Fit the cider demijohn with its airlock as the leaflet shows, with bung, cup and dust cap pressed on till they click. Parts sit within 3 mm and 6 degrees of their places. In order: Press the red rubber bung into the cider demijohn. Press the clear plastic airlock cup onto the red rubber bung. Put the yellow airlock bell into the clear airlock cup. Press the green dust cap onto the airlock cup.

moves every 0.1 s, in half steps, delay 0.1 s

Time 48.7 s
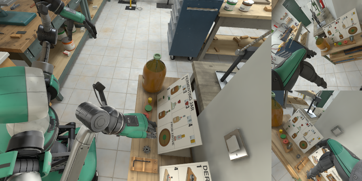C554 R502618293500600500597500524096t515488623i521606624m504606625r487607622l472604602e447617224 L436598402499600500403499475096t515512623i521394624m504394625r487393622l472396602e374615433

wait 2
Li501500500r500511501l500502501
Li502500500m501500500r500542494l502524507
Lm502500500r502564467l506554496
Li502500500r503552448l507562468
Lr502523454l504538454
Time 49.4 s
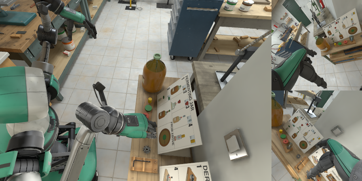C554 R502618293500600500597500524096t515488623i521606624m504606625r487607622l472604602e447617224 L436598402499600500403499475096t515512623i523394624m505394625r488449604l476436606e374616433

Lr501503475l502512463
Ll500499483
hold
Lr500500499 B501503497
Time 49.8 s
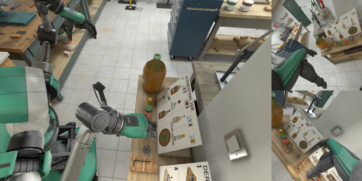C554 R502618293500600500597500524096t515488623i521606624m504606625r487607622l472604602e447617224 L436598402499600500403499475096t515512623i524395624m506394625r490460567l478461561e374616433

Lr500500499 B504512490
L500500502l501500499 B509523479
B513535468
R502500510 B517545459
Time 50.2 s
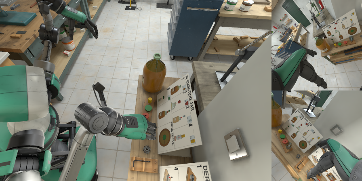C554 R502618293500600501598500520096t515488623i521606624m504606625r487607622l472604602e443617228 L440598405499600500402500479096t515512623i524395624m506394625r490460566l479461560e382615441

B521553452
B524559446
B526563442
B526564441
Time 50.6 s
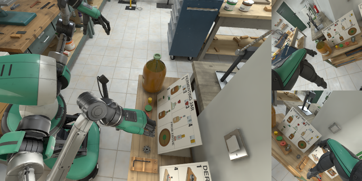C554 R502618297500600500600500506096t515488623i521606624m504606625r487607622l472604602e434617241 L456598417499600500400499493096t515512623i524395624m506394625r490460566l479461560e405615460

B526563442
B524560445
B522554450
B518546458
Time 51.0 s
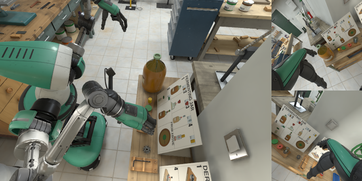C554 R503618301500600500600500490096t515488623i521606624m504606625r487607622l472604602e427617256 L477598427499600500400499509096t515512623i524395624m506394625r490460566l479461560e432615477

B514537467
B509525477
B505513488
hold
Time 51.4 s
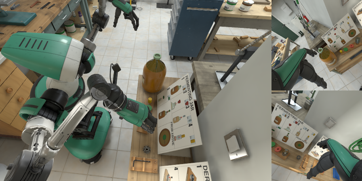C554 R504618304500600500598500482096t515488623i521606624m504606625r487607622l472604602e424617263 L489598431499600500402499517096t515512623i524395624m506394625r490460566l479461560e445615483

hold
hold
hold
hold
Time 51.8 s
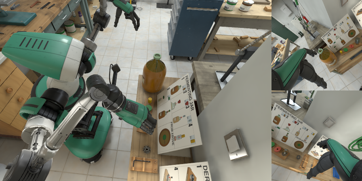C554 R504618303500600500598500482096t515488623i521606624m504606625r487607622l472604602e424617263 L489598430499600500402499518096t515512623i524395624m506394625r490460566l479461560e446615483

hold
hold
R491500483 L504512487t500499500i500503501m500501500
R482500464 L510528474t500494501i500510501m500507500
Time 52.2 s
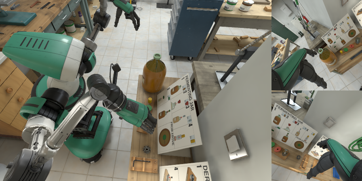C554 R504618303500600500598500482096t515488623i521606624m504606625r487607622l472604602e424618262 L489598430499600500402499518096t515512623i524395624m506394625r490460566l479461560e446616483

R475500443 L519550454500502500500t500489501i500515501m500512500e524520498
R468498430 L524564437500504500500t500486501i500512500m500512500
R465498425 L529576428500504500500t500488500i500503500m500512500
R465498425 L529578426t500495500i500503500m500505500
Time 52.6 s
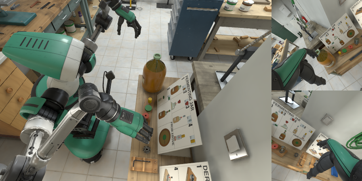C554 R498618291500600500598500482096t515488623i521606624m504606625r487607622l472604602e417622257 L493609420499600500402499519076t515499624i524410626m506406625r490460566l479461560e450619482

R465500425 L529580426498504500500i500501500m501500500
R465500425 L529580426t500493500i500505500m500502500r500500499
R466500427 L529580426500504500500t500498500i500501500r499500500e526504484
R468498430 L529580426500504498500t500494500i500502500r500500499e527500477
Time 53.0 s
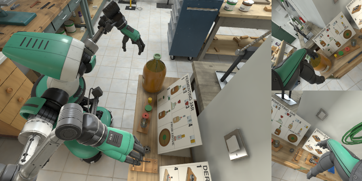C554 R491618276501600500598499482096t515488623i521606624m504606625r487607622l472604602e410627252 L499625405499600500402499521067t515493624i524412626m506410625r490460566l479461559e456621479

R475498445 L529580426t500502500i500499500m500501500r500500501e530502475
R482500464 L529582428498504500500e534504470
R491500483 L529582430e537506466
L529582430498504500500e540510461
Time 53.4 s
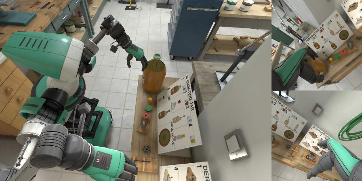C554 R487618266500600500598500482096t515488623i521606624m504606625r487607622l472604602e406630251 L505642390499600501403499524066t515493624i524412626m506412625r490460566l479461559e463622473

L529582430e542512457
L529584430500502498500e541510453
L527584431500502498500e540512449
L527584431498504498500e540516445
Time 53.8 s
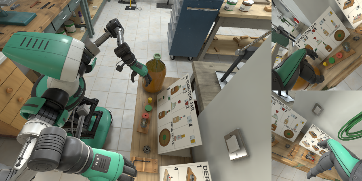C554 R487618265500600500598500482096t515488623i521606624m504606625r487607622l472604602e406630251 L511659376499600501403499525067t515494624i524412626m506412625r490460566l479461559e471624463

L528586433e539522443
L528586435500502498500e537524443
L526588437500502498500e535526442
L525588441e531532442
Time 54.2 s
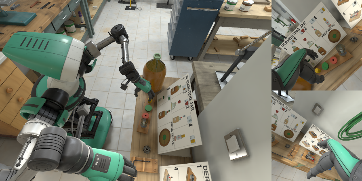C554 R487618265500600500598500482096t515488623i521606624m504606625r487607622l472604602e406630251 L517677362499600501404499527067t515494624i524412626m506412625r490460566l479461559e479628452

L522584450e526532449
L518574461e520528458
L510558476e514524471
L506536489e506514489
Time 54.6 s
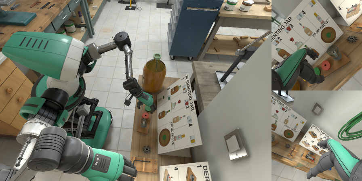C554 R487619265500600500598500482096t515488623i521606624m504606625r487607622l472604602e406630251 L521693352500600501404499528067t515494624i524412626m506412625r490460566l479461559e483634443

L504516497
hold
hold
hold
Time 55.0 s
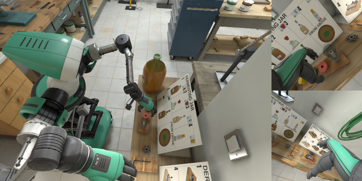C554 R487618265500600500598500482096t515488623i521606624m504606625r487607622l472604602e406630251 L522696351500600500404500527067t515494624i524412626m506412625r490460566l479461559e484635442

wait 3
L498500500
L500502500t500497500i500502500m500503500
L502512500t500495500i500504500m500505500
L504522499t500495500m500505500
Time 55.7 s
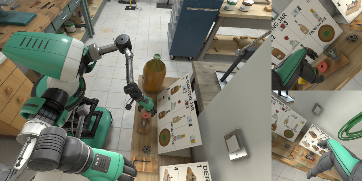C554 R487618265500600500598500482096t515488623i521606624m504606625r487607622l472604602e406630251 L522697351500600500404500527063t515492624i524413626m506414625r490460566l479461559e484636442

L502532498t500495500i500504500m500505500
L502534498t500496500i500504500m500505500
L500528500t500496500i500504500m500505500
L500518502t500496500i500505500m500505500
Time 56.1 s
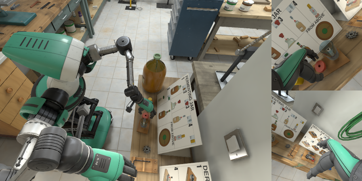C554 R487618265500600500598500482096t515488623i521606624m504606625r487607622l472604602e406630251 L522704351500600500404500528052t515487624i524418626m506421625r490460566l479461559e485639441

L500508500t500496500i500505500m500505500
L500504500t500496500i500505500m500505500
Lt500496500i500506500m500505500
Lt500496500i500506500m500505500
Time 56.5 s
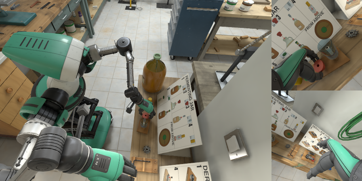C554 R487618265500600500598500482096t515488623i521606624m504606625r487607622l472604602e406630251 L522705351500600500404500527042t515482624i524425626m506427625r490460566l479461559e485640441

Lt500501500i500506500m500505500
Lt500497499i500502499m500502499r500500499
Lt501488498i499505499m500504498r500500497l500500498
Lt501479496i499507498m500506497
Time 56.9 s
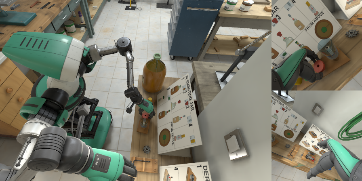C554 R487618265500600500598500482096t515488623i521606624m504606625r487607622l472604602e406630251 L522705351500600500404500527039t515482624i524428625m506429625r490460565l479461559e485640441

L500496500t501479495i499509498m500508497r500500497l501500497
L500480500t501480496i499511498m500510498r500500497
L501458504r500500497l501499498e495478505
L502428514m500510497r500500497l500500498e489466518
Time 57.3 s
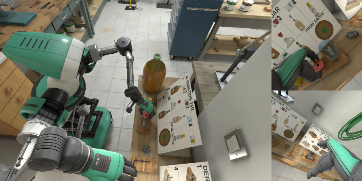C554 R487618265500600500598500482096t515488623i521606624m504606625r487607622l472604602e406630251 L522702351500600500404500527035t515479624i524428625m506430625r490460562l479461556e484638442

L506404525r500500497l500500498e484462529
L508392539e478460542
L510396549r500499497l500499498e477464546
L513398557e473470549
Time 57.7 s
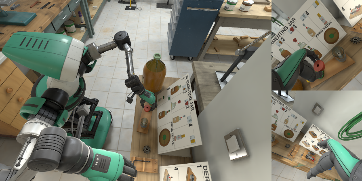C554 R487618265500600500598500482096t515488623i521606624m504606625r487607622l472604602e406630251 L524681358500600500404501528034t515479624i524429625m506430625r490460559l479460554e480630449

L514404563e473472545
R500498500 L517404568r500499499l500499498
L517404570
L516410574
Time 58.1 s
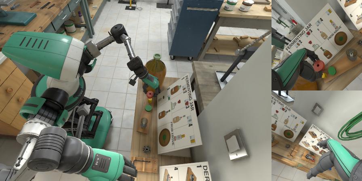C554 R487618265500600500598500482096t515488623i521606624m504606625r487607622l472604602e406630251 L527662372500600500404500528034t515479624i524429625m506431625r490459557l478459551e475626459

L518410574r499499499
L518412576
L517414578e472484529
L517418582500498500500e472484527
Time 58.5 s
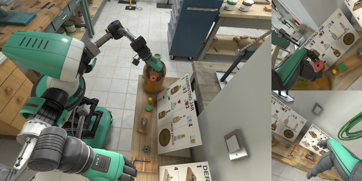C554 R487618265500600500598500482096t515488623i521606624m504606625r487607622l472604602e406630251 L530644387500600500404500528034t515479624i524429625m506431625r490458556l478459551e469623466

L520420584e476488524
L520422588e479490520
L519428590502500500500
L519438592
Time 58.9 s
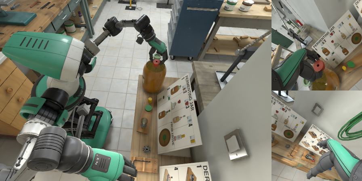C554 R487618265500600500598500482096t515488623i521606624m504606625r487607622l472604602e406630251 L534629405499600499404500527034t515479624i524429625m506431625r490458556l478459551e465621471

L521446590
L519472582
L515498568
L509522545
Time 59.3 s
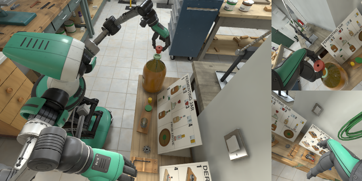C554 R487618265500600500598500482096t515488623i521606624m504606625r487607622l472604602e406630251 L537623421499600499404499528034t515479624i524429625m506431625r490458556l478459551e462623474

L504530524e487514522
L501528506
L498520500
L500516500
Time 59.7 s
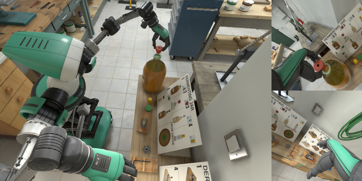C554 R487618265500600500598500482096t515488623i521606624m504606625r487607622l472604602e406630251 L538628424499600500404500528034t515479624i524429625m506431625r490458556l478459551e461625478

L500508500
L500502500
hold
hold
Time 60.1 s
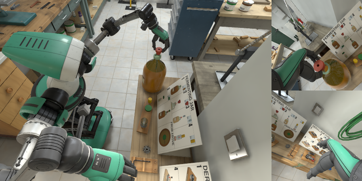C554 R487618265500600500598500482096t515488623i521606624m504606625r487607622l472604602e406630251 L538629424499600500404500528034t515479624i524429625m506431625r490458556l478459551e461626478

hold
hold
L498504500498500500500
L496512499494500503500
L496520499
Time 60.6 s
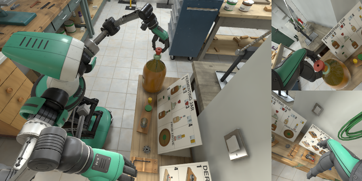C554 R487618265500600500598500482096t515488623i521606624m504606625r487607622l472604602e406630251 L538630424499600498404499528034t515479624i524429625m506431625r490458556l478459551e460627479

L498526500
L498528500
L498528500
L498522500t501480495m500508498r500499499
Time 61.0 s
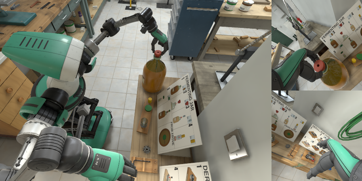C554 R487618265500600500598500482096t515488623i521606624m504606625r487607622l472604602e406630251 L537636424498600497404499528036t515480624i524428625m506430625r490458556l478459551e460629481

L500516500
hold
hold
hold
L500502500t501484497i499507498m500506498
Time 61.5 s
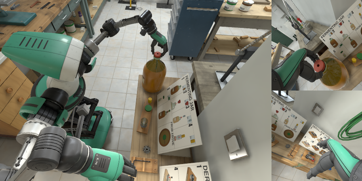C554 R487618265500600500598500482096t515488623i521606624m504606625r487607622l472604602e406630251 L538638424499600497404499527036t515481624i524428626m506430625r490457556l478459551e459630481

Lt500494499i500502499m500502499
Lt500501500i500499500m500499500
L500500500t500501500i500499500m500499500
L500490500t500501500i500498501m500498501
L498478500t500502500i500498500m500498500
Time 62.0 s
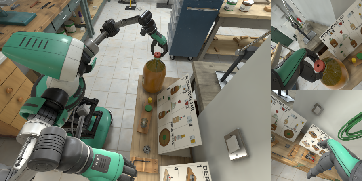C554 R487618265500600500598500482096t515488623i521606624m504606625r487607622l472604602e406630251 L538638424498600497404499527040t515483624i524426625m506428625r490457556l478459551e459630481

L494472501t500505500i500494500m500493500r500501501l500501501
L488474502t500505500i499494500m500492500r500501502l501502503
L475482506502500498500t500503500r500502506l501502505
L461492510504500497500m500497500r500501504
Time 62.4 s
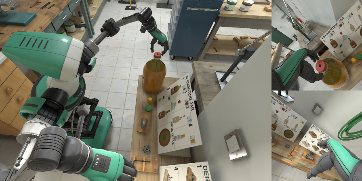C554 R487618265500600500598500482096t515488623i521606624m504606625r487607622l472604602e406630251 L536633424498600497404499528051t515487624i524420626m506421625r490458557l478460552e459629481

L461500510504500497500e477504520
L471506507504500499500r500500502l500499503e480502515
L484514503l500500504
L494522501r500500502
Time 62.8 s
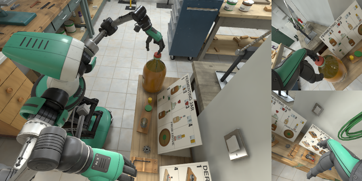C554 R487618265500600500598500482096t515488623i521606624m504606625r487607622l472604602e406630251 L529633426500600500404500528053t515488624i523420626m506419625r490459562l479460557e455630484

L500526502r500500502
L500530502r500500502
L502536502r500500502
L504540501i501500500m500500501r500500502
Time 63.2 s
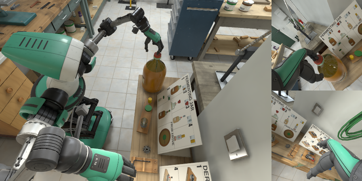C554 R486618265501600500598499482096t515488623i521606624m504606625r487607622l472604602e406630251 L529635426503600499404503527054t515488624i523419625m506419625r490459564l478461560e454631486

hold
L504534501
L504510501
L504488501
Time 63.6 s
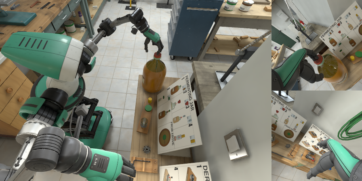C554 R486618265500600500598500482096t515488623i521606624m504606625r487607622l472604602e406630251 L529635426504600498404505527054t515488624i523418625m506419624r490459566l478461560e454632486

L504484499i501501500
L500486500m500500501
hold
L498496500i499500500m500500499
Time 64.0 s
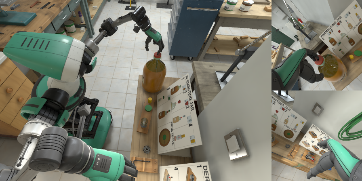C554 R487618265500600500598500482096t515488623i521606624m504606625r487607622l472604602e406630251 L529633426500600500404500528053t515488624i524419625m506419626r490459566l478461560e456630484

L502498498t500502500i499497500m500498499
L501486492t500505500i499494500m500494499
L498474476i500495500m500495500
L492474440e516470473
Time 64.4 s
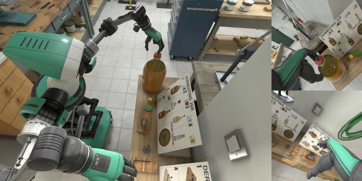C554 R487618266500600500598500482096t515488623i521606624m504606625r487607622l472604602e406630251 L529631425499600500404499528060t515490624i523415625m506416625r490459566l478461560e457628482

L487488407
L486506387
L485522383
L485532383498500500500e532480450
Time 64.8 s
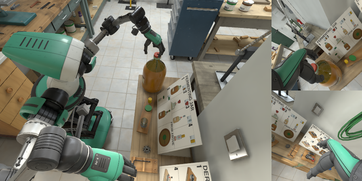C554 R487618265500600500598500482096t515488623i521606624m504606625r487607622l472604602e406630251 L527630407500600501404500527063t515492624i524414625m506414625r490459566l478461560e463622473

L486536387e530476447
L486538389
L484542389
L484548389
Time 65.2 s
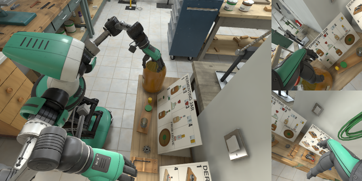C554 R487618265500600500598500482096t515488623i521606624m504606625r487607622l472604602e406630251 L524637384500600500404500527063t515492624i524414625m506414625r490459566l478461560e470619462

L486550391e530492432
L487554395e527492429
L485556397e525498427
L486562399e525506427
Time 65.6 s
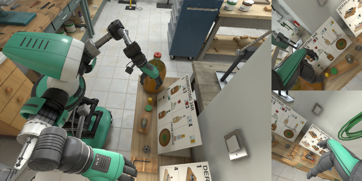C554 R487618265500600500598500482096t515488623i521606624m504606625r487607622l472604602e406630251 L522648362500600501404500527063t515492624i524414625m506414625r490459566l478461560e475617447

L486570403e524512423
L487574409e520516426
L489580419498500500500e517522432
L490584437e515526445
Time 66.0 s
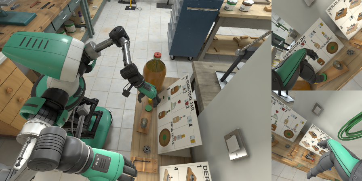C554 R487618265500600500598500482096t515488623i521606624m504606625r487607622l472604602e406630251 L519662342500600501404500527063t515492624i524414625m506414625r490459566l478461560e480620431

L495580456e512526464
L496564478
L497544492
L498518498
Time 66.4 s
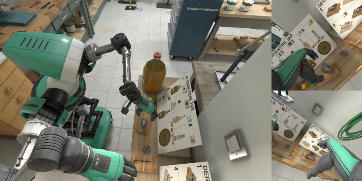C554 R487618265500600500598500482096t515488623i521606624m504606625r487607622l472604602e406630251 L518677334500600500404500527063t515492624i524414625m506414625r490459566l478461560e482625426

L500506500
hold
hold
hold
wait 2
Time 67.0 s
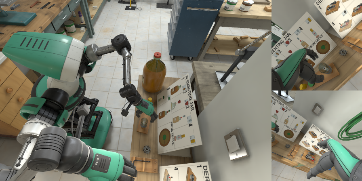C554 R487618265500600500598500482096t515488623i521606624m504606625r487607622l472604602e406630251 L518678334500600500404500527063t515492624i524414625m506414625r490459566l478461560e482625426

hold
hold
L498498502
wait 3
L500516500500502500500t500494500i500506500m500505500
L500532500
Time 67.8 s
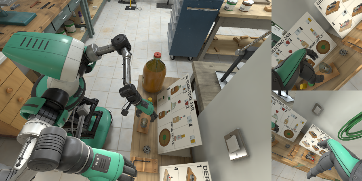C554 R487618265500600500598500482096t515488623i521606624m504606625r487607622l472604602e406630251 L518679334500600500404500527062t515492624i524415625m506415625r490459566l478461560e482626426

L498546500m500505500
L498546500t500496500i500505500m500505500
L498540498t500496500i500505500m500505500
L498526500t500496500i500505500m500505500
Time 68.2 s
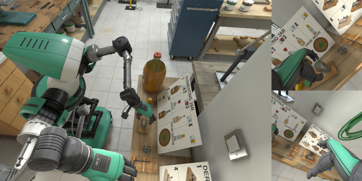C554 R487618265500600500598500482096t515488623i521606624m504606625r487607622l472604602e406630251 L518688334500600500404500528048t515485624i524423625m506422625r490459566l478461560e484630426

L498514500t500496500i500505500m500505500e499498496
Lt500496500i500505500m500505500
Lt500496500i500504500m500505500
L500500500t500496500i500504500m500505500
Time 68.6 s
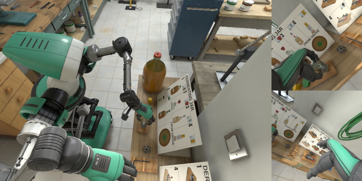C554 R487618265500600500598500482096t515488623i521606624m504606625r487607622l472604602e406630251 L518690334500600500404500528039t515482625i524428625m506428625r490459566l478461560e483629426

Lt500501500i500499500m500505500
Li500499500m500505500
Lt501485497i499507499m500505498r500500499l500500499
Lt502470492i499514497m500510496r500500497l501500497
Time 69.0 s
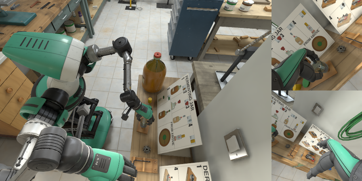C554 R487618265500600500598500482096t515488623i521606624m504606625r487607622l472604602e406630251 L518690334500600500404500528037t515482624i524428625m506432625r490459566l478461559e484630426

L500496500t502474494i499511498m500508497
L500480500t502479495r500500497
L500458502t502477494i498513497m499511496r500500497l501499497
L502426510t503475493i498514496m499512495
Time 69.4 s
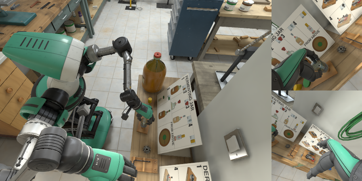C554 R487618265500600500598500482096t515488623i521606624m504606625r487607622l472604602e406630251 L518686334500600500404500528033t515478624i524429625m507431625r490459562l479461556e483628426

L505404519t503473492i498516496m499514495r500500497
L508396539t503472492r500499497l500500498e484462537
L514400559t503471491l500500498e481462548
L516406572t503469490i498516496m500514495r500499497l500500498e479466558
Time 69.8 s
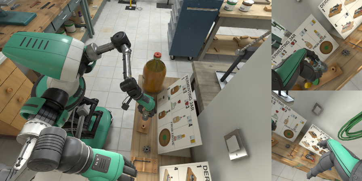C554 R487618265500600500598500482096t515488623i521606624m504606625r487607622l472604602e406630251 L520667341500600500404500528032t515478624i524430625m506432625r490459559l479460553e480621433

L516410576502500500500t504465488i498518495m500515494l500499498
L519412578t504462486i498520494m500517493
L519414580r499499499
L517418582l500499499
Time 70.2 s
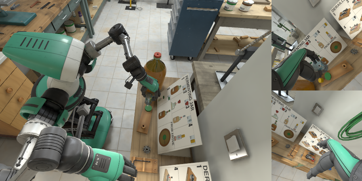C554 R487618265500600500598500482096t515488623i521606624m504606625r487607622l472604602e406630251 L523649357500600500404500528031t514477624i525430625m507432625r490458557l479459551e476618445

L518418584t505463486r499499499
L518420586e475486545
L520420588e474486541
L520422588e476488536
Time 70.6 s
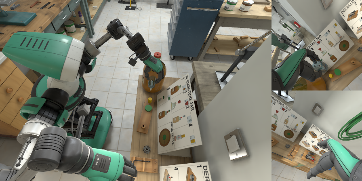C554 R487618265500600500598500482096t515488623i521606624m504606625r487607622l472604602e406630251 L527633375500600500404500528031t514477624i525430625m507432625r489457556l478458551e471615455

L521424590
L521428592
L519430592502498500500
L519432594t507463486r500499500
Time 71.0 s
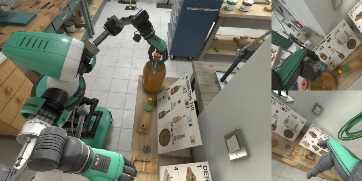C554 R487618265500600500598500482096t515488623i521606624m504606625r487607622l472604602e406630251 L531618393499600500404500528031t514477624i525430625m507432625r489457556l478458551e467614460

L520434596e482488513
L522442600e482488513
L522452598e485492510
L518472588e488500516
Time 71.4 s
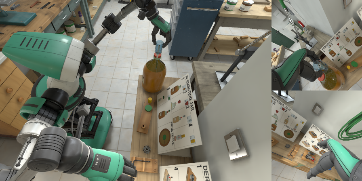C554 R487618265500600500598500482096t515488623i521606624m504606625r487607622l472604602e406630251 L535606413499600500404499528031t516477624i525430625m507432625r490457556l478458551e464612463

L516496572
L510516549
L506530525
L502530510
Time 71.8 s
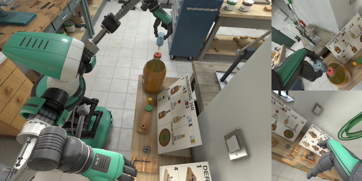C554 R487618266500600500598500482096t515488623i521606624m504606625r487607622l472604602e406630251 L537608424499600500404499528032t516478624i525430626m507432625r490457556l478458551e463615468

L500522502
L498514500i496521493m498517493
L498508500
hold
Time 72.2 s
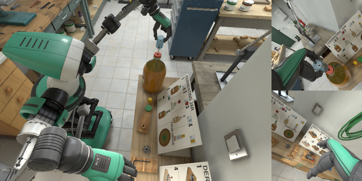C554 R487618265500600500598500482096t515488623i521606624m504606625r487607622l472604602e406630251 L537612424500600500404500528032t517478624i524429626m506433625r490457556l478458551e463617470

hold
hold
hold
Lt502462485
hold
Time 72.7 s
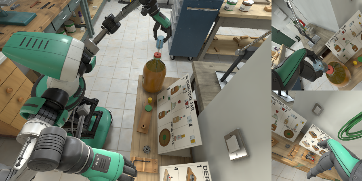C554 R487618265500600500598500482096t515488623i521606624m504606625r487607622l472604602e406630251 L537612424499600500404499528032t517478624i523429626m505433625r490457556l478458551e463617470

hold
L500502500496500501500
L500508502492500503500
L501516504
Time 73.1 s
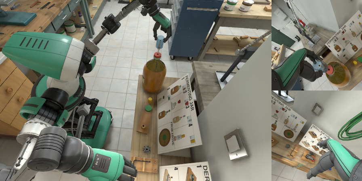C554 R487618265500600500598500482096t515488623i521606624m504606625r487607622l472604602e406630251 L537612424499600499404500528032t517478624i523429626m505433625r490457556l478458551e463618471

L500522502t502462486
L500526500
L498526500
L498526502
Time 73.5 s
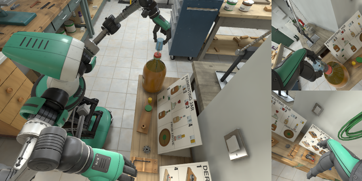C554 R487618265500600500598500482096t515488623i521606624m504606625r487607622l472604602e406630251 L537617424498600497404499528032t515478624i523429626m505432625r490457556l478458551e462621473

L500526502
L502524502
L502522502498500500500
L504528501e494508511
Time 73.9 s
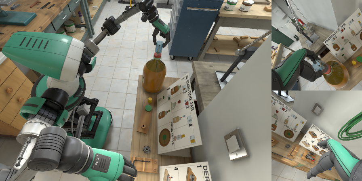C554 R486618265500600500598500482096t515488623i521606624m504606625r487607622l472604602e406630251 L537621424499600497404500527032t515478624i523429625m505432625r490457556l478458551e462623475

L507534503
hold
hold
L505516503t504462485i498521494
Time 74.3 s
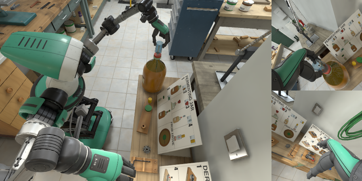C554 R486618265500600500598500482096t515488623i521606624m504606625r487607622l472604602e406630251 L537621424500600495404501528032t515478624i523429625m505432625r490457556l478458551e461623476

L502504502
L502502502
hold
hold
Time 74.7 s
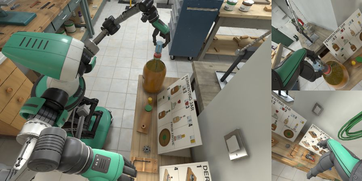C554 R487618265500600500598500482096t515488623i521606624m504606625r487607622l472604602e406630251 L537621424498600496404499528032t516478624i524429625m505433625r490457556l478458551e462623475

hold
L500502500t502470491i498516496m500513495
Lt501490498i499505499m500505499
Lt500501500i500499500m500499500
Lt500501500i500499500m500499500
L500502502t500501500i500498500m500498500
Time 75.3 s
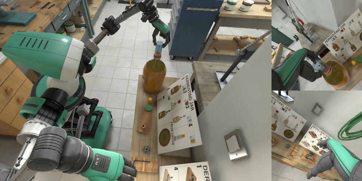C554 R487618265500600500598500482096t515488623i521606624m504606625r487607622l472604602e406630251 L537621424498600496404499527036t516480624i524427626m505431625r490457556l478458551e462622475

L500498502t500501500i500498500m500498500
L500482500t500505500i500495500m500494500r500501501l500501501
L499460496t500509500i500491500m500490500r500500503
L496442476t500506500i500494500m501492500r500501505l500501504
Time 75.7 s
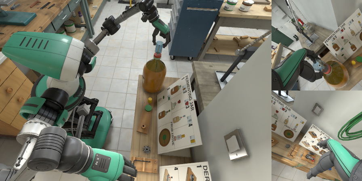C554 R487618266500600500598500482096t515488623i521606624m504606625r487607622l472604602e406630251 L538619424498600496404499528043t515483625i524424626m505427625r490457556l478459551e462621473

L492442453502500500500t500502500i499498500m501495500r500503505l501503505
L490480427r500502506l501502506e510470462
L488530411r500500503l501500503
L488570411r500499503l500499503
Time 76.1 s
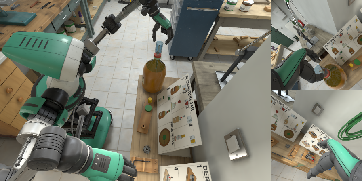C554 R487618265500600500598500482096t515488623i521606624m504606625r487607622l472604602e406630251 L536612414498600497404499527052t515487625i523420626m506420625r490460563l478461557e465616466

L487584417r500500502l500500502
L488592427500500500500
L489598433e513526504
L491604443502500500500e511524504
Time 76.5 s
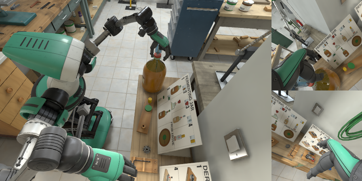C554 R487618265500600500598500482096t515488623i521606624m504606625r487607622l472604602e406630251 L534629397498600498404499527052t515487625i523420626m506420625r490459565l478461559e468621466

L490606451e511528506
L491610459e511530506
L492612465500502498500e511532506
L495614470e511534506
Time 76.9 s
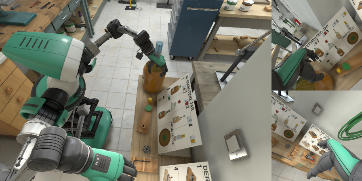C554 R487618265500600500598500482096t515488623i521606624m504606625r487607622l472604602e406630251 L532651388499600499404499527052t515487625i523420626m506420625r490459565l478461559e470626467

L496614476e511532504
L495618485500500500500
L496616490502500500500
L497606496
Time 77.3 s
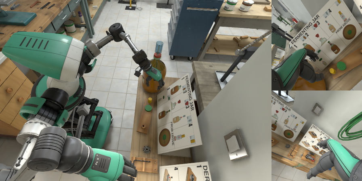C554 R487618265500600500598500482096t515488623i521606624m504606625r487607622l472604602e406630251 L532675383500600500404500528052t515487625i523420626m506420625r490459565l478461559e473634468

L498592498
L498570500e504520501
L498546500
L500520500
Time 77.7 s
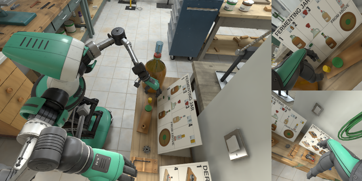C554 R487618265500600500598500482096t515488623i521606624m504606625r487607622l472604602e406630251 L532692383500600501404499527052t515487625i523420626m506420625r490459565l478461559e474639468

L500506500
L500500500
hold
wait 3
L498512498t500495500i500505500m500505500
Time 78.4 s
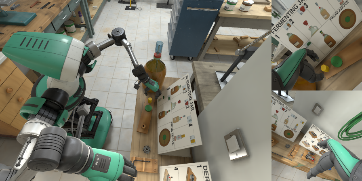C554 R487618265500600500598500482096t515488623i521606624m504606625r487607622l472604602e406630251 L532694383500600501404500527052t515487625i523420626m506420625r490459565l478461559e474639468

L496526499
L496536499t500495500i500505500m500505500
L498536500t499495500i500506500m500505500
L498530500i500506500m500505500
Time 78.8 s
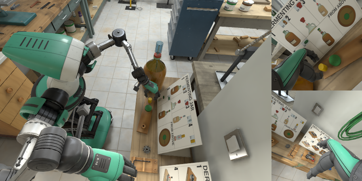C554 R487618265500600500598500482096t515488623i521606624m504606625r487607622l472604602e406630251 L531700383500600501404500527041t515482625i523426626m506426625r490459565l478461559e475641468

L498522500498500500500t500496500i500506500m500505500
L500510500t500495500i500506500m500505500
L500504500t500495500i500506500m500505500
Lt500495500i500506500m500505500
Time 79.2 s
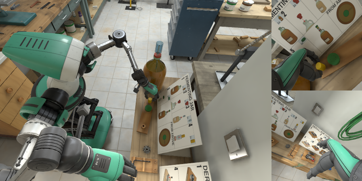C554 R487618265500600500598500482096t515488623i521606624m504606625r487607622l472604602e406630251 L531703383500600500404500527028t515476625i523434626m506432625r490459565l478461559e475643468

Lt500495500i500506500m500505500
Lt500497500i500502500m500505500
Lt500500499m500505500
Lm500505500
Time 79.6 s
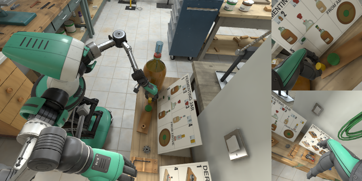C554 R487618265500600500598500482096t515488623i521606624m504606625r487607622l472604602e406630251 L531703383500600500404500527022t515475625i524436626m506438625r490459565l478461559e475643468

Li500501499m500505500
L498496500t501494499i500504499m500501499
L498480500t501487498i499507498m500502498r500500498l501499498
L500458500r500500497e496480501
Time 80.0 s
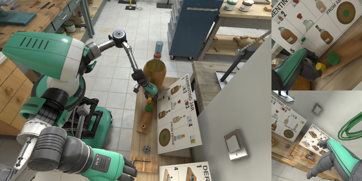C554 R487618265500600500598500482096t515488623i521606624m504606625r487607622l472604602e406630251 L531702383500600500404500527021t515474624i524437626m506440625r490459565l478461559e475643468

L502426500t501487497i499507498m500504498l501499497e494466499
L502400500t501487497i499508498m500505498r500500497
L500384502r500500497l501500498
L501382506t502486497m499506498l500500498
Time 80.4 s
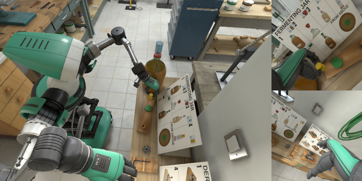C554 R487618265500600500598500482096t515488623i521606624m504606625r487607622l472604602e406630251 L531684383500600500404500527019t514473624i524437626m507440625r490459561l479460556e473636468

L502380510502500500500i498509497r500500497l500500498e488458498
L502382512t502485496l500500498e489454492
L503382516r500499497l500499498
L503384520500500500500l500499498
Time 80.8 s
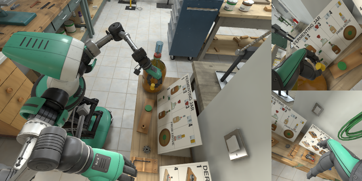C554 R487618265500600500598500482096t515488623i521606624m504606625r487607622l472604602e406630251 L531660385500600500404500528019t515473624i524438626m506440625r490459559l479460553e471628467

L506382525r500499498l500499498
L504386528e488464490
L505388534e488462488
L506388539502498500500r500499499l500499499e488462486
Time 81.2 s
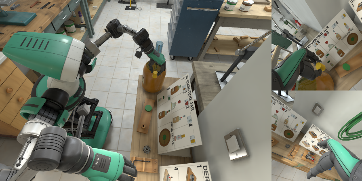C554 R487618265500600500598500482096t515488623i521606624m504606625r487607622l472604602e406630251 L532637391500600500404500528019t515473624i524437626m506440625r490458557l478459551e468621466

L507390545e490468485
L508394551e489468484
L510400559e486468486
L511404565
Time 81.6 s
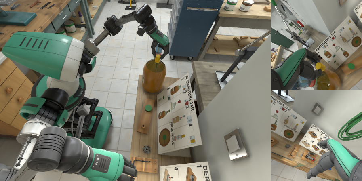C554 R487618265500600500598500482096t515488623i521606624m504606625r487607622l472604602e406630251 L534615401500600500404500527019t515473624i524437626m506440625r490458556l478458551e466614462

L510414575
L511426579t502483495i499511497m500507497
L511450579
L511476569
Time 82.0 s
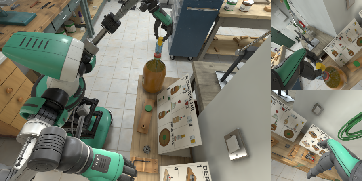C554 R487618265500600500598500482096t515488623i521606624m504606625r487607622l472604602e406630251 L536600416500600500404500528019t515473624i524438626m506440625r490458556l478458551e464610460

L508504551
L503522530
L500526514
L501522504
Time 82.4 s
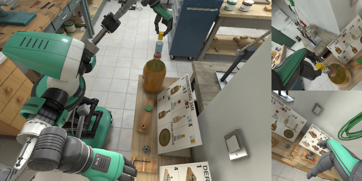C554 R487618265500600500598500482096t515488623i521606624m504606625r487607622l472604602e406630251 L537603424500600500404500528019t515473624i525438626m506440625r490458556l478458551e463613464

L500514500
L500508500
hold
hold
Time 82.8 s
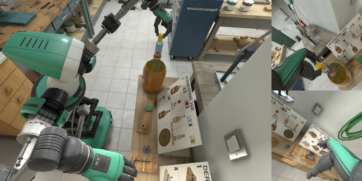C554 R487618265500600500598500482096t515488623i521606624m504606625r487607622l472604602e406630251 L537605424500600500404500527019t515473624i525438626m506440625r490458556l478458551e463614466

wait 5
L500504500497500496500e492502511
L500510498495500495500
L498520500495500495500i497511496
L498526500
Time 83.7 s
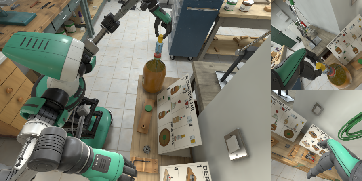C554 R487618265500600500598500482096t515488623i521606624m504606625r487607622l472604602e406630251 L537607423503600498404503527019t515473624i524438626m506440625r490458556l478458551e462615469

L498530500498500500500
L500526500
L500522500
L500516500
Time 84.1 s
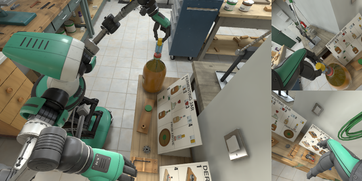C554 R487618265500600500598500482096t515488623i521606624m504606625r487607622l472604602e406630251 L537613423502600497404503527019t515473624i523438626m506440625r490458556l478458551e462619472

hold
hold
hold
L498498500t501491498i499506498m500503499
Lt499500500i500501500m500501500
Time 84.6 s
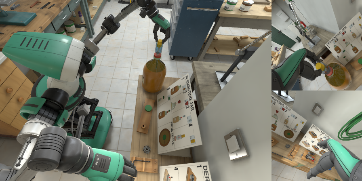C554 R487618265500600500598500482096t515488623i521606624m504606625r487607622l472604602e406630251 L537614423502600497404503527019t515473624i523438626m506440625r490458556l478458551e462619473

Lt500501500i500499500m500499500
L500498500t500501500i500498500m500498500
Lt500501500i500498500m500497500
Lt500502500i500497500m500497500
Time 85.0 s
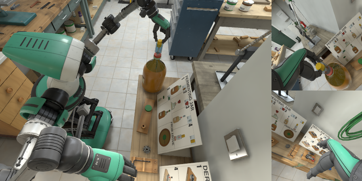C554 R487618265500600500598500482096t515488623i521606624m504606625r487607622l472604602e406630251 L537613424502600497404503527024t514476625i523436626m506438625r490458556l478458551e462619473

Lt501507500i500491500m500489500r500500503l500502503
Lt501510500i500487500m500486500r500501504l500501503
Lt501507500r500503504l501502506
Lt500503500i500495500r500501505l501501503
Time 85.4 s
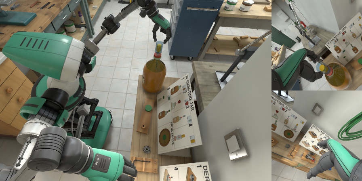C554 R487618265500600500598500482096t515488623i521606624m504606625r487607622l472604602e406630251 L537613423502600497404503527044t515484625i523424626m506425625r490459560l478460554e462619473

hold
L498496498m501499500r500500504l500500502
L497484492t500505500i500494500m501493500
L496474478t500511500i500488500m500488500r500500502
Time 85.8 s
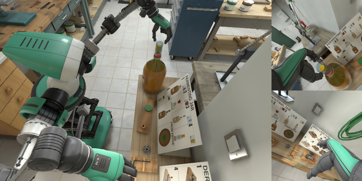C554 R487618266500600500598500482096t515488623i521606624m504606625r487607622l472604602e406630251 L537612423502600497404503527048t515485625i524422626m506422625r490460564l478460557e462619472

L491492445t500511500m500488500r500500502l500500502
L486524413i500493499m500493500e511490480
L484554399502500502500
L483570406
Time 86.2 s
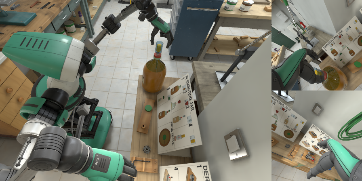C554 R487618265500600500598500482096t515488623i521606624m504606625r487607622l472604602e406630251 L535615408502600498404503527070t515496625i524411625m506410625r490460566l478460559e464617468

L484582411l501501501
L485588417
L486592423500502502500e516514489
L486594429e516512487
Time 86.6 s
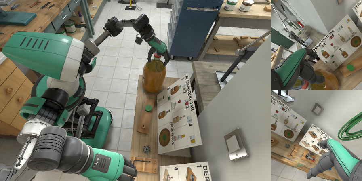C554 R487618265500600500598500482096t515488623i521606624m504606625r487607622l472604602e406630251 L532633391502600499404502527071t515496625i524410625m506410625r490460566l479461560e468620466

L487598433e518516487
L488604437e522522484
L489606445e522524484
L490610451500500502500e525528480
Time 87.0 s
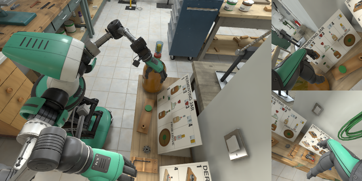C554 R487618265500600500598500482096t515488623i521606624m504606625r487607622l472604602e406630251 L530654379501600499404501527071t515496625i524410625m506410625r490460566l479461560e472624463

L491610457e524532484
L492614463e522532484
L493616471e522532484
L494618477500500502500e520536485
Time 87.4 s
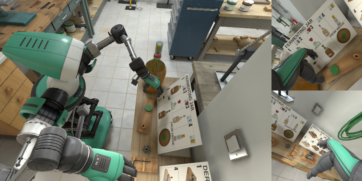C554 R487618265500600500598500482096t515488623i521606624m504606625r487607622l472604602e406630251 L529677371501600500404501527071t515496625i524410625m506410625r490460566l479461560e477630459

Re496494501 L495608485e518536487
L496594490
L497568494
L498546498
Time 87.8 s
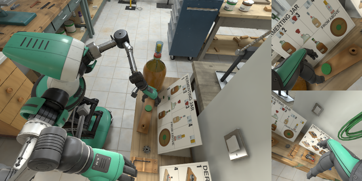C554 R487618265500600500598500482096t515488623i521606624m504606625r487607622l472604602e406629251 L528697368500600500404500527071t515496625i524410625m506410625r490460566l479461560e480637457

L500520500
hold
hold
hold
L500500500
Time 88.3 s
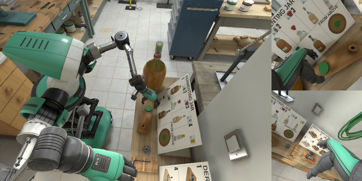C554 R487618265500600500598500482096t515488623i521606624m504606625r487607622l472604602e406629251 L528700368500600500404500527071t515496625i524410625m506410625r490460566l479461560e480639456

hold
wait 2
L498512500500502500500t500498500i500504500m500503500
L498526500t500496500i500506500m500505500
L498538500i500506500m500505500
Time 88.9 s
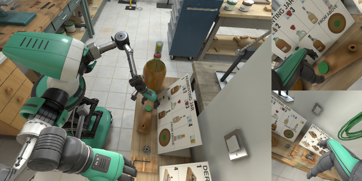C554 R487618265500600500598500482096t515488623i521606624m504606625r487607622l472604602e406629251 L528702368500600500404500528066t515495625i524413625m506413625r490460566l479461560e480640456

L500538500t500496500i500506500m500505500e503510495
L500532500t500496500i500505500m500505500
L500522500t500496500i500505500m500505500
L498512500t500496500i500505500m500505500
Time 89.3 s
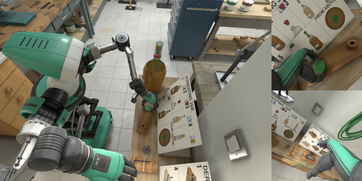C554 R487618265500600500598500482096t515488623i521606624m504606625r487607622l472604602e405629251 L528709368500600500404500528055t515490625i524420625m506419625r490460566l479461560e481642456

L500502500t500496500i500505500m500505500
Lt500496500i500505500m500505500
Lt500496500i500504500m500500499
Lt500495500i500504500m500500499
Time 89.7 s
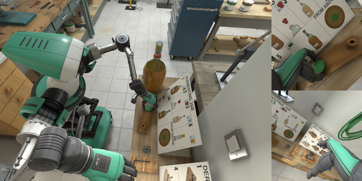C554 R487618265500600500598500482096t515488623i521606624m504606625r487607622l472604602e405629251 L528709368500600500404500528048t515487625i524425625m506422626r490460566l479461560e481642456

Lt500494499i500503500m500504499r500500499l500500499
Lt502479496i499509498m500512497r500500497l500500498
Lt503466491i498516496m499518495l501500497
L500496500t504464489i498520495m499516495r500500497
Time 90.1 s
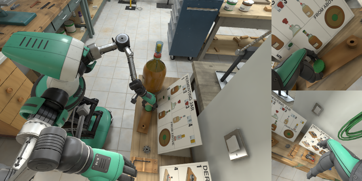C554 R487618265500600500598500482096t515488623i521606624m504606625r487607622l472604602e405629251 L528709368500600500404500528041t515483624i524426625m506427624r490460564l479461558e481642456

L500482500t504463488i498523494m499517495r500500497l501499497
L500460500
L500428500i497523494r500500497l500500498
L500402502t504463488r500500497l500500498e489458506
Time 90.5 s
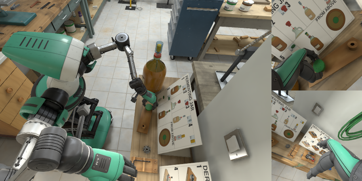C554 R487618265500600500598500482096t515488623i521606624m504606625r487607622l472604602e405629251 L528702368500600500404500528040t515482624i525426625m505428624r491460561l479461555e480640456

L501388504e487454506
L501384506r499499497l500499498e485454507
L504386510e484460503
L504384513e483460507
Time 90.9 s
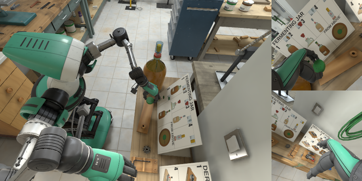C554 R487618265500600500598500482096t515488623i521606624m504606625r487607622l472604602e406629251 L528679369500600500404500528040t515482624i524426625m505428624r490459558l479460553e477631458

L503388520502500500500r500499499l500499499e485466505
L504386526e484466503
L507390529e483468505
L508390535r500499499l500499499e481468507
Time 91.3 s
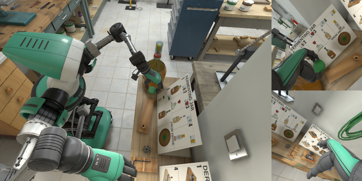C554 R487618265500600500598500482096t515488623i521606624m504606625r487607622l472604602e406629251 L529656374500600500404500528040t515482624i524426625m505428624r490459557l478459552e474624459

L507392541e483470505
L508394547e483472505
L511398553e483476505
L512402559500498500500e483478505
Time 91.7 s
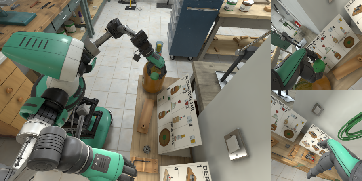C554 R487618265500600500598500482096t515488623i521606624m504606625r487607622l472604602e406629251 L531635383500600500404500528040t515482624i524426625m505428624r490458556l478458551e470618460

L513408567e483478505
L512410573
L513416579
L513424583
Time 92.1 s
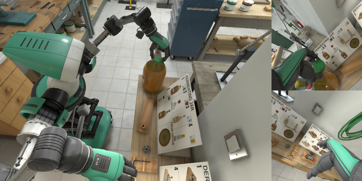C554 R487618265500600500598500482096t515488623i521606624m504606625r487607622l472604602e406629251 L533616397500600499404500528040t515482624i524426625m505428624r490458556l478458551e467614461

L514440587
L514452585
L513468579e486494514
L511484569e486498516
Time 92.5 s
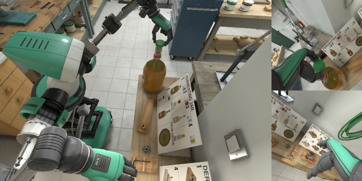C554 R487618265500600500598500482096t515488623i521606624m504606625r487607622l472604602e406629251 L536606414499600499404500528040t515482624i524426625m505428624r490458556l478458551e464613463

L509500555502498498500
L506514539
L504522524502500500500
L502524512
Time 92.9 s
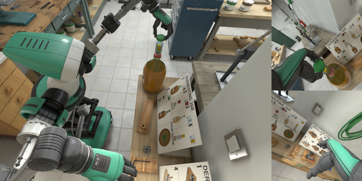C554 R487618265500600500598500482096t515488623i521606624m504606625r487607622l472604602e406629251 L537608423500600500404500527040t515482624i524426625m505428624r490458556l478458551e463615468

L501520504
L498512500
L498508500
hold
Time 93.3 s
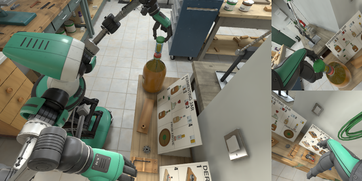C554 R487618265500600500598500482096t515488623i521606624m504606625r487607622l472604602e406629251 L537611424500600500404500528040t515482624i524426625m505428624r490458556l478458551e463617470

L500502500
hold
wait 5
L498502500494500501500
L498506500488500502500
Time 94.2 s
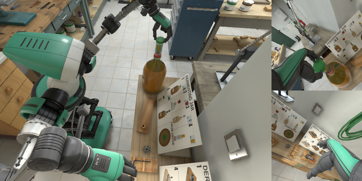C554 R487618265500600500598500482096t515488623i521606624m504606625r487607622l472604602e406629251 L537612424500600499404500528040t515482624i524426625m505428624r490458556l478458551e462617470

L500512502
L500514502496500501500
L500516500
L498514500
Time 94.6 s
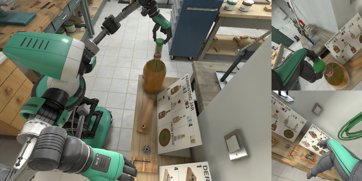C554 R487618265500600500598500482096t515488623i521606624m504606625r487607622l472604602e406629251 L537615424499600495404500528040t515482624i524426625m505428624r490458556l478458551e462620472

L498512500
L500508500
L500504500
Lt503463488i497524493m501516495r500499499
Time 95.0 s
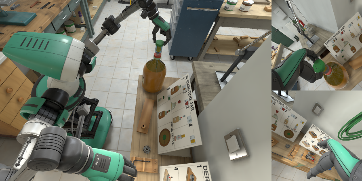C554 R487618265500600500598500482096t515488623i521606624m504606625r487607622l472604602e406629251 L537617424499600495404500528040t515482624i524426625m505428624r490458556l478458551e462621473

hold
hold
L500504500
L500512500
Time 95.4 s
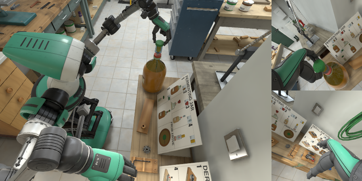C554 R487618265500600500598500482096t515488623i521606624m504606625r487607622l472604602e406629251 L537617424499600495404500528040t514483624i524426625m507428625r490457556l478458551e462621474

L502516502
L503518504
L502518502500500502500
L502516502t506463488
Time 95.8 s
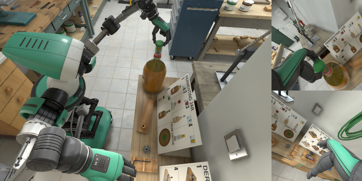C554 R486618265500600500598500482096t515488623i521606624m504606625r487607622l472604602e406629251 L537617424500600494404501528040t514482624i524426625m507428625r490457556l478458551e462622474

L502508502
L500502500
L500500500
hold
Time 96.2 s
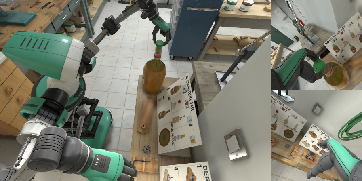C554 R487618265500600500598500482096t515488623i521606624m504606625r487607622l472604602e406630251 L537617424499600495404500528040t514483624i524427625m507428625r490457556l478458551e462621474

hold
Lt504471492i497518495m500512496
L500500500t501490499i499506499m500504499
Lt500501500i500499500m500499500
Lt500501500i500499500m500499500
Lt500501500i500498500m500498500
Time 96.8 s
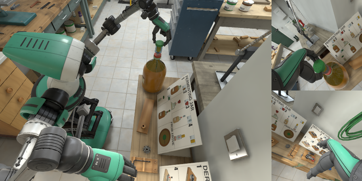C554 R487618265500600500598500482096t515488623i521606624m504606625r487607622l472604602e406629251 L537617424499600495404500528044t514485624i524425625m507426625r490457556l478458551e462621474

L498496500t500502500i500498500m500498500
L498482500t501505500i500495500m500495500r500501501l500501501e499484492
L498462500t501509500i499489500m500488500r500501502l500500503e499474484
L484434503t501512500i499485500m500485500r500501505l500501504e498464476
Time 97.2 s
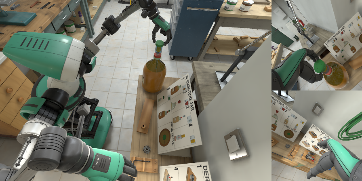C554 R487618266500600500598500482096t515488623i521606624m504606625r487607622l472604602e406629251 L537614424499600495404500528055t514490624i524419625m507421625r490458557l478459552e462619472

L465420510t501512500i499486500m500485500r500501504l501503504e493466479
L434436519i500492500r500501507l501502505e477480508
L409468527t500503500l500500503e464502538
L402488530r500501505l500500503e458514551
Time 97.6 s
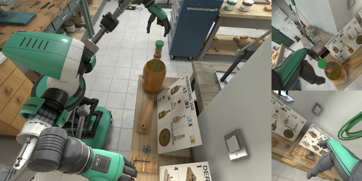C554 R487618265500600500598500482096t515488623i521606624m504606625r487607622l472604602e406629251 L526602427499600495404501528080t515501624i524406626m507406625r490459564l478461558e458615473

L411494527r500500502
L436494517
L459498509
L481500505
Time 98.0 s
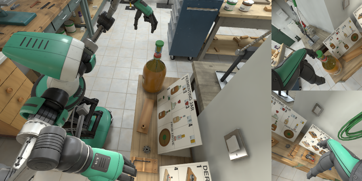C554 R487618265500600500598500482096t515488623i521606624m504606625r487607622l472604602e406629251 L512601431499600495404501527080t515501624i524406626m507406625r490459566l478461559e452618480

hold
hold
L500500500
hold
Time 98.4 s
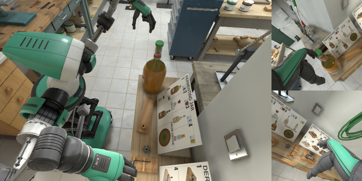C554 R487618265500600500598500482096t515488623i521606624m504606625r487607622l472604602e406629251 L511601431499600495404500528080t515501624i524406626m507406625r490459566l478461559e452618480

hold
hold
hold
hold
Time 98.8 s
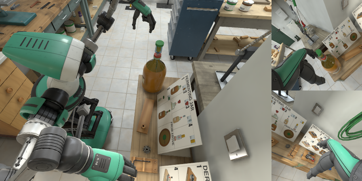C554 R487618265500600500598500482096t515488623i521606624m504606625r487607622l472604602e406629251 L511601431499600495404500528080t515501624i524406626m507406625r490459566l478461559e452618480

hold
hold
hold
hold
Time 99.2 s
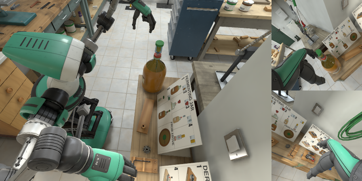C554 R487618265500600500598500482096t515488623i521606624m504606625r487607622l472604602e406629251 L511601431499600495404500528080t515501624i524406626m507406625r490459566l478461559e452618480

done
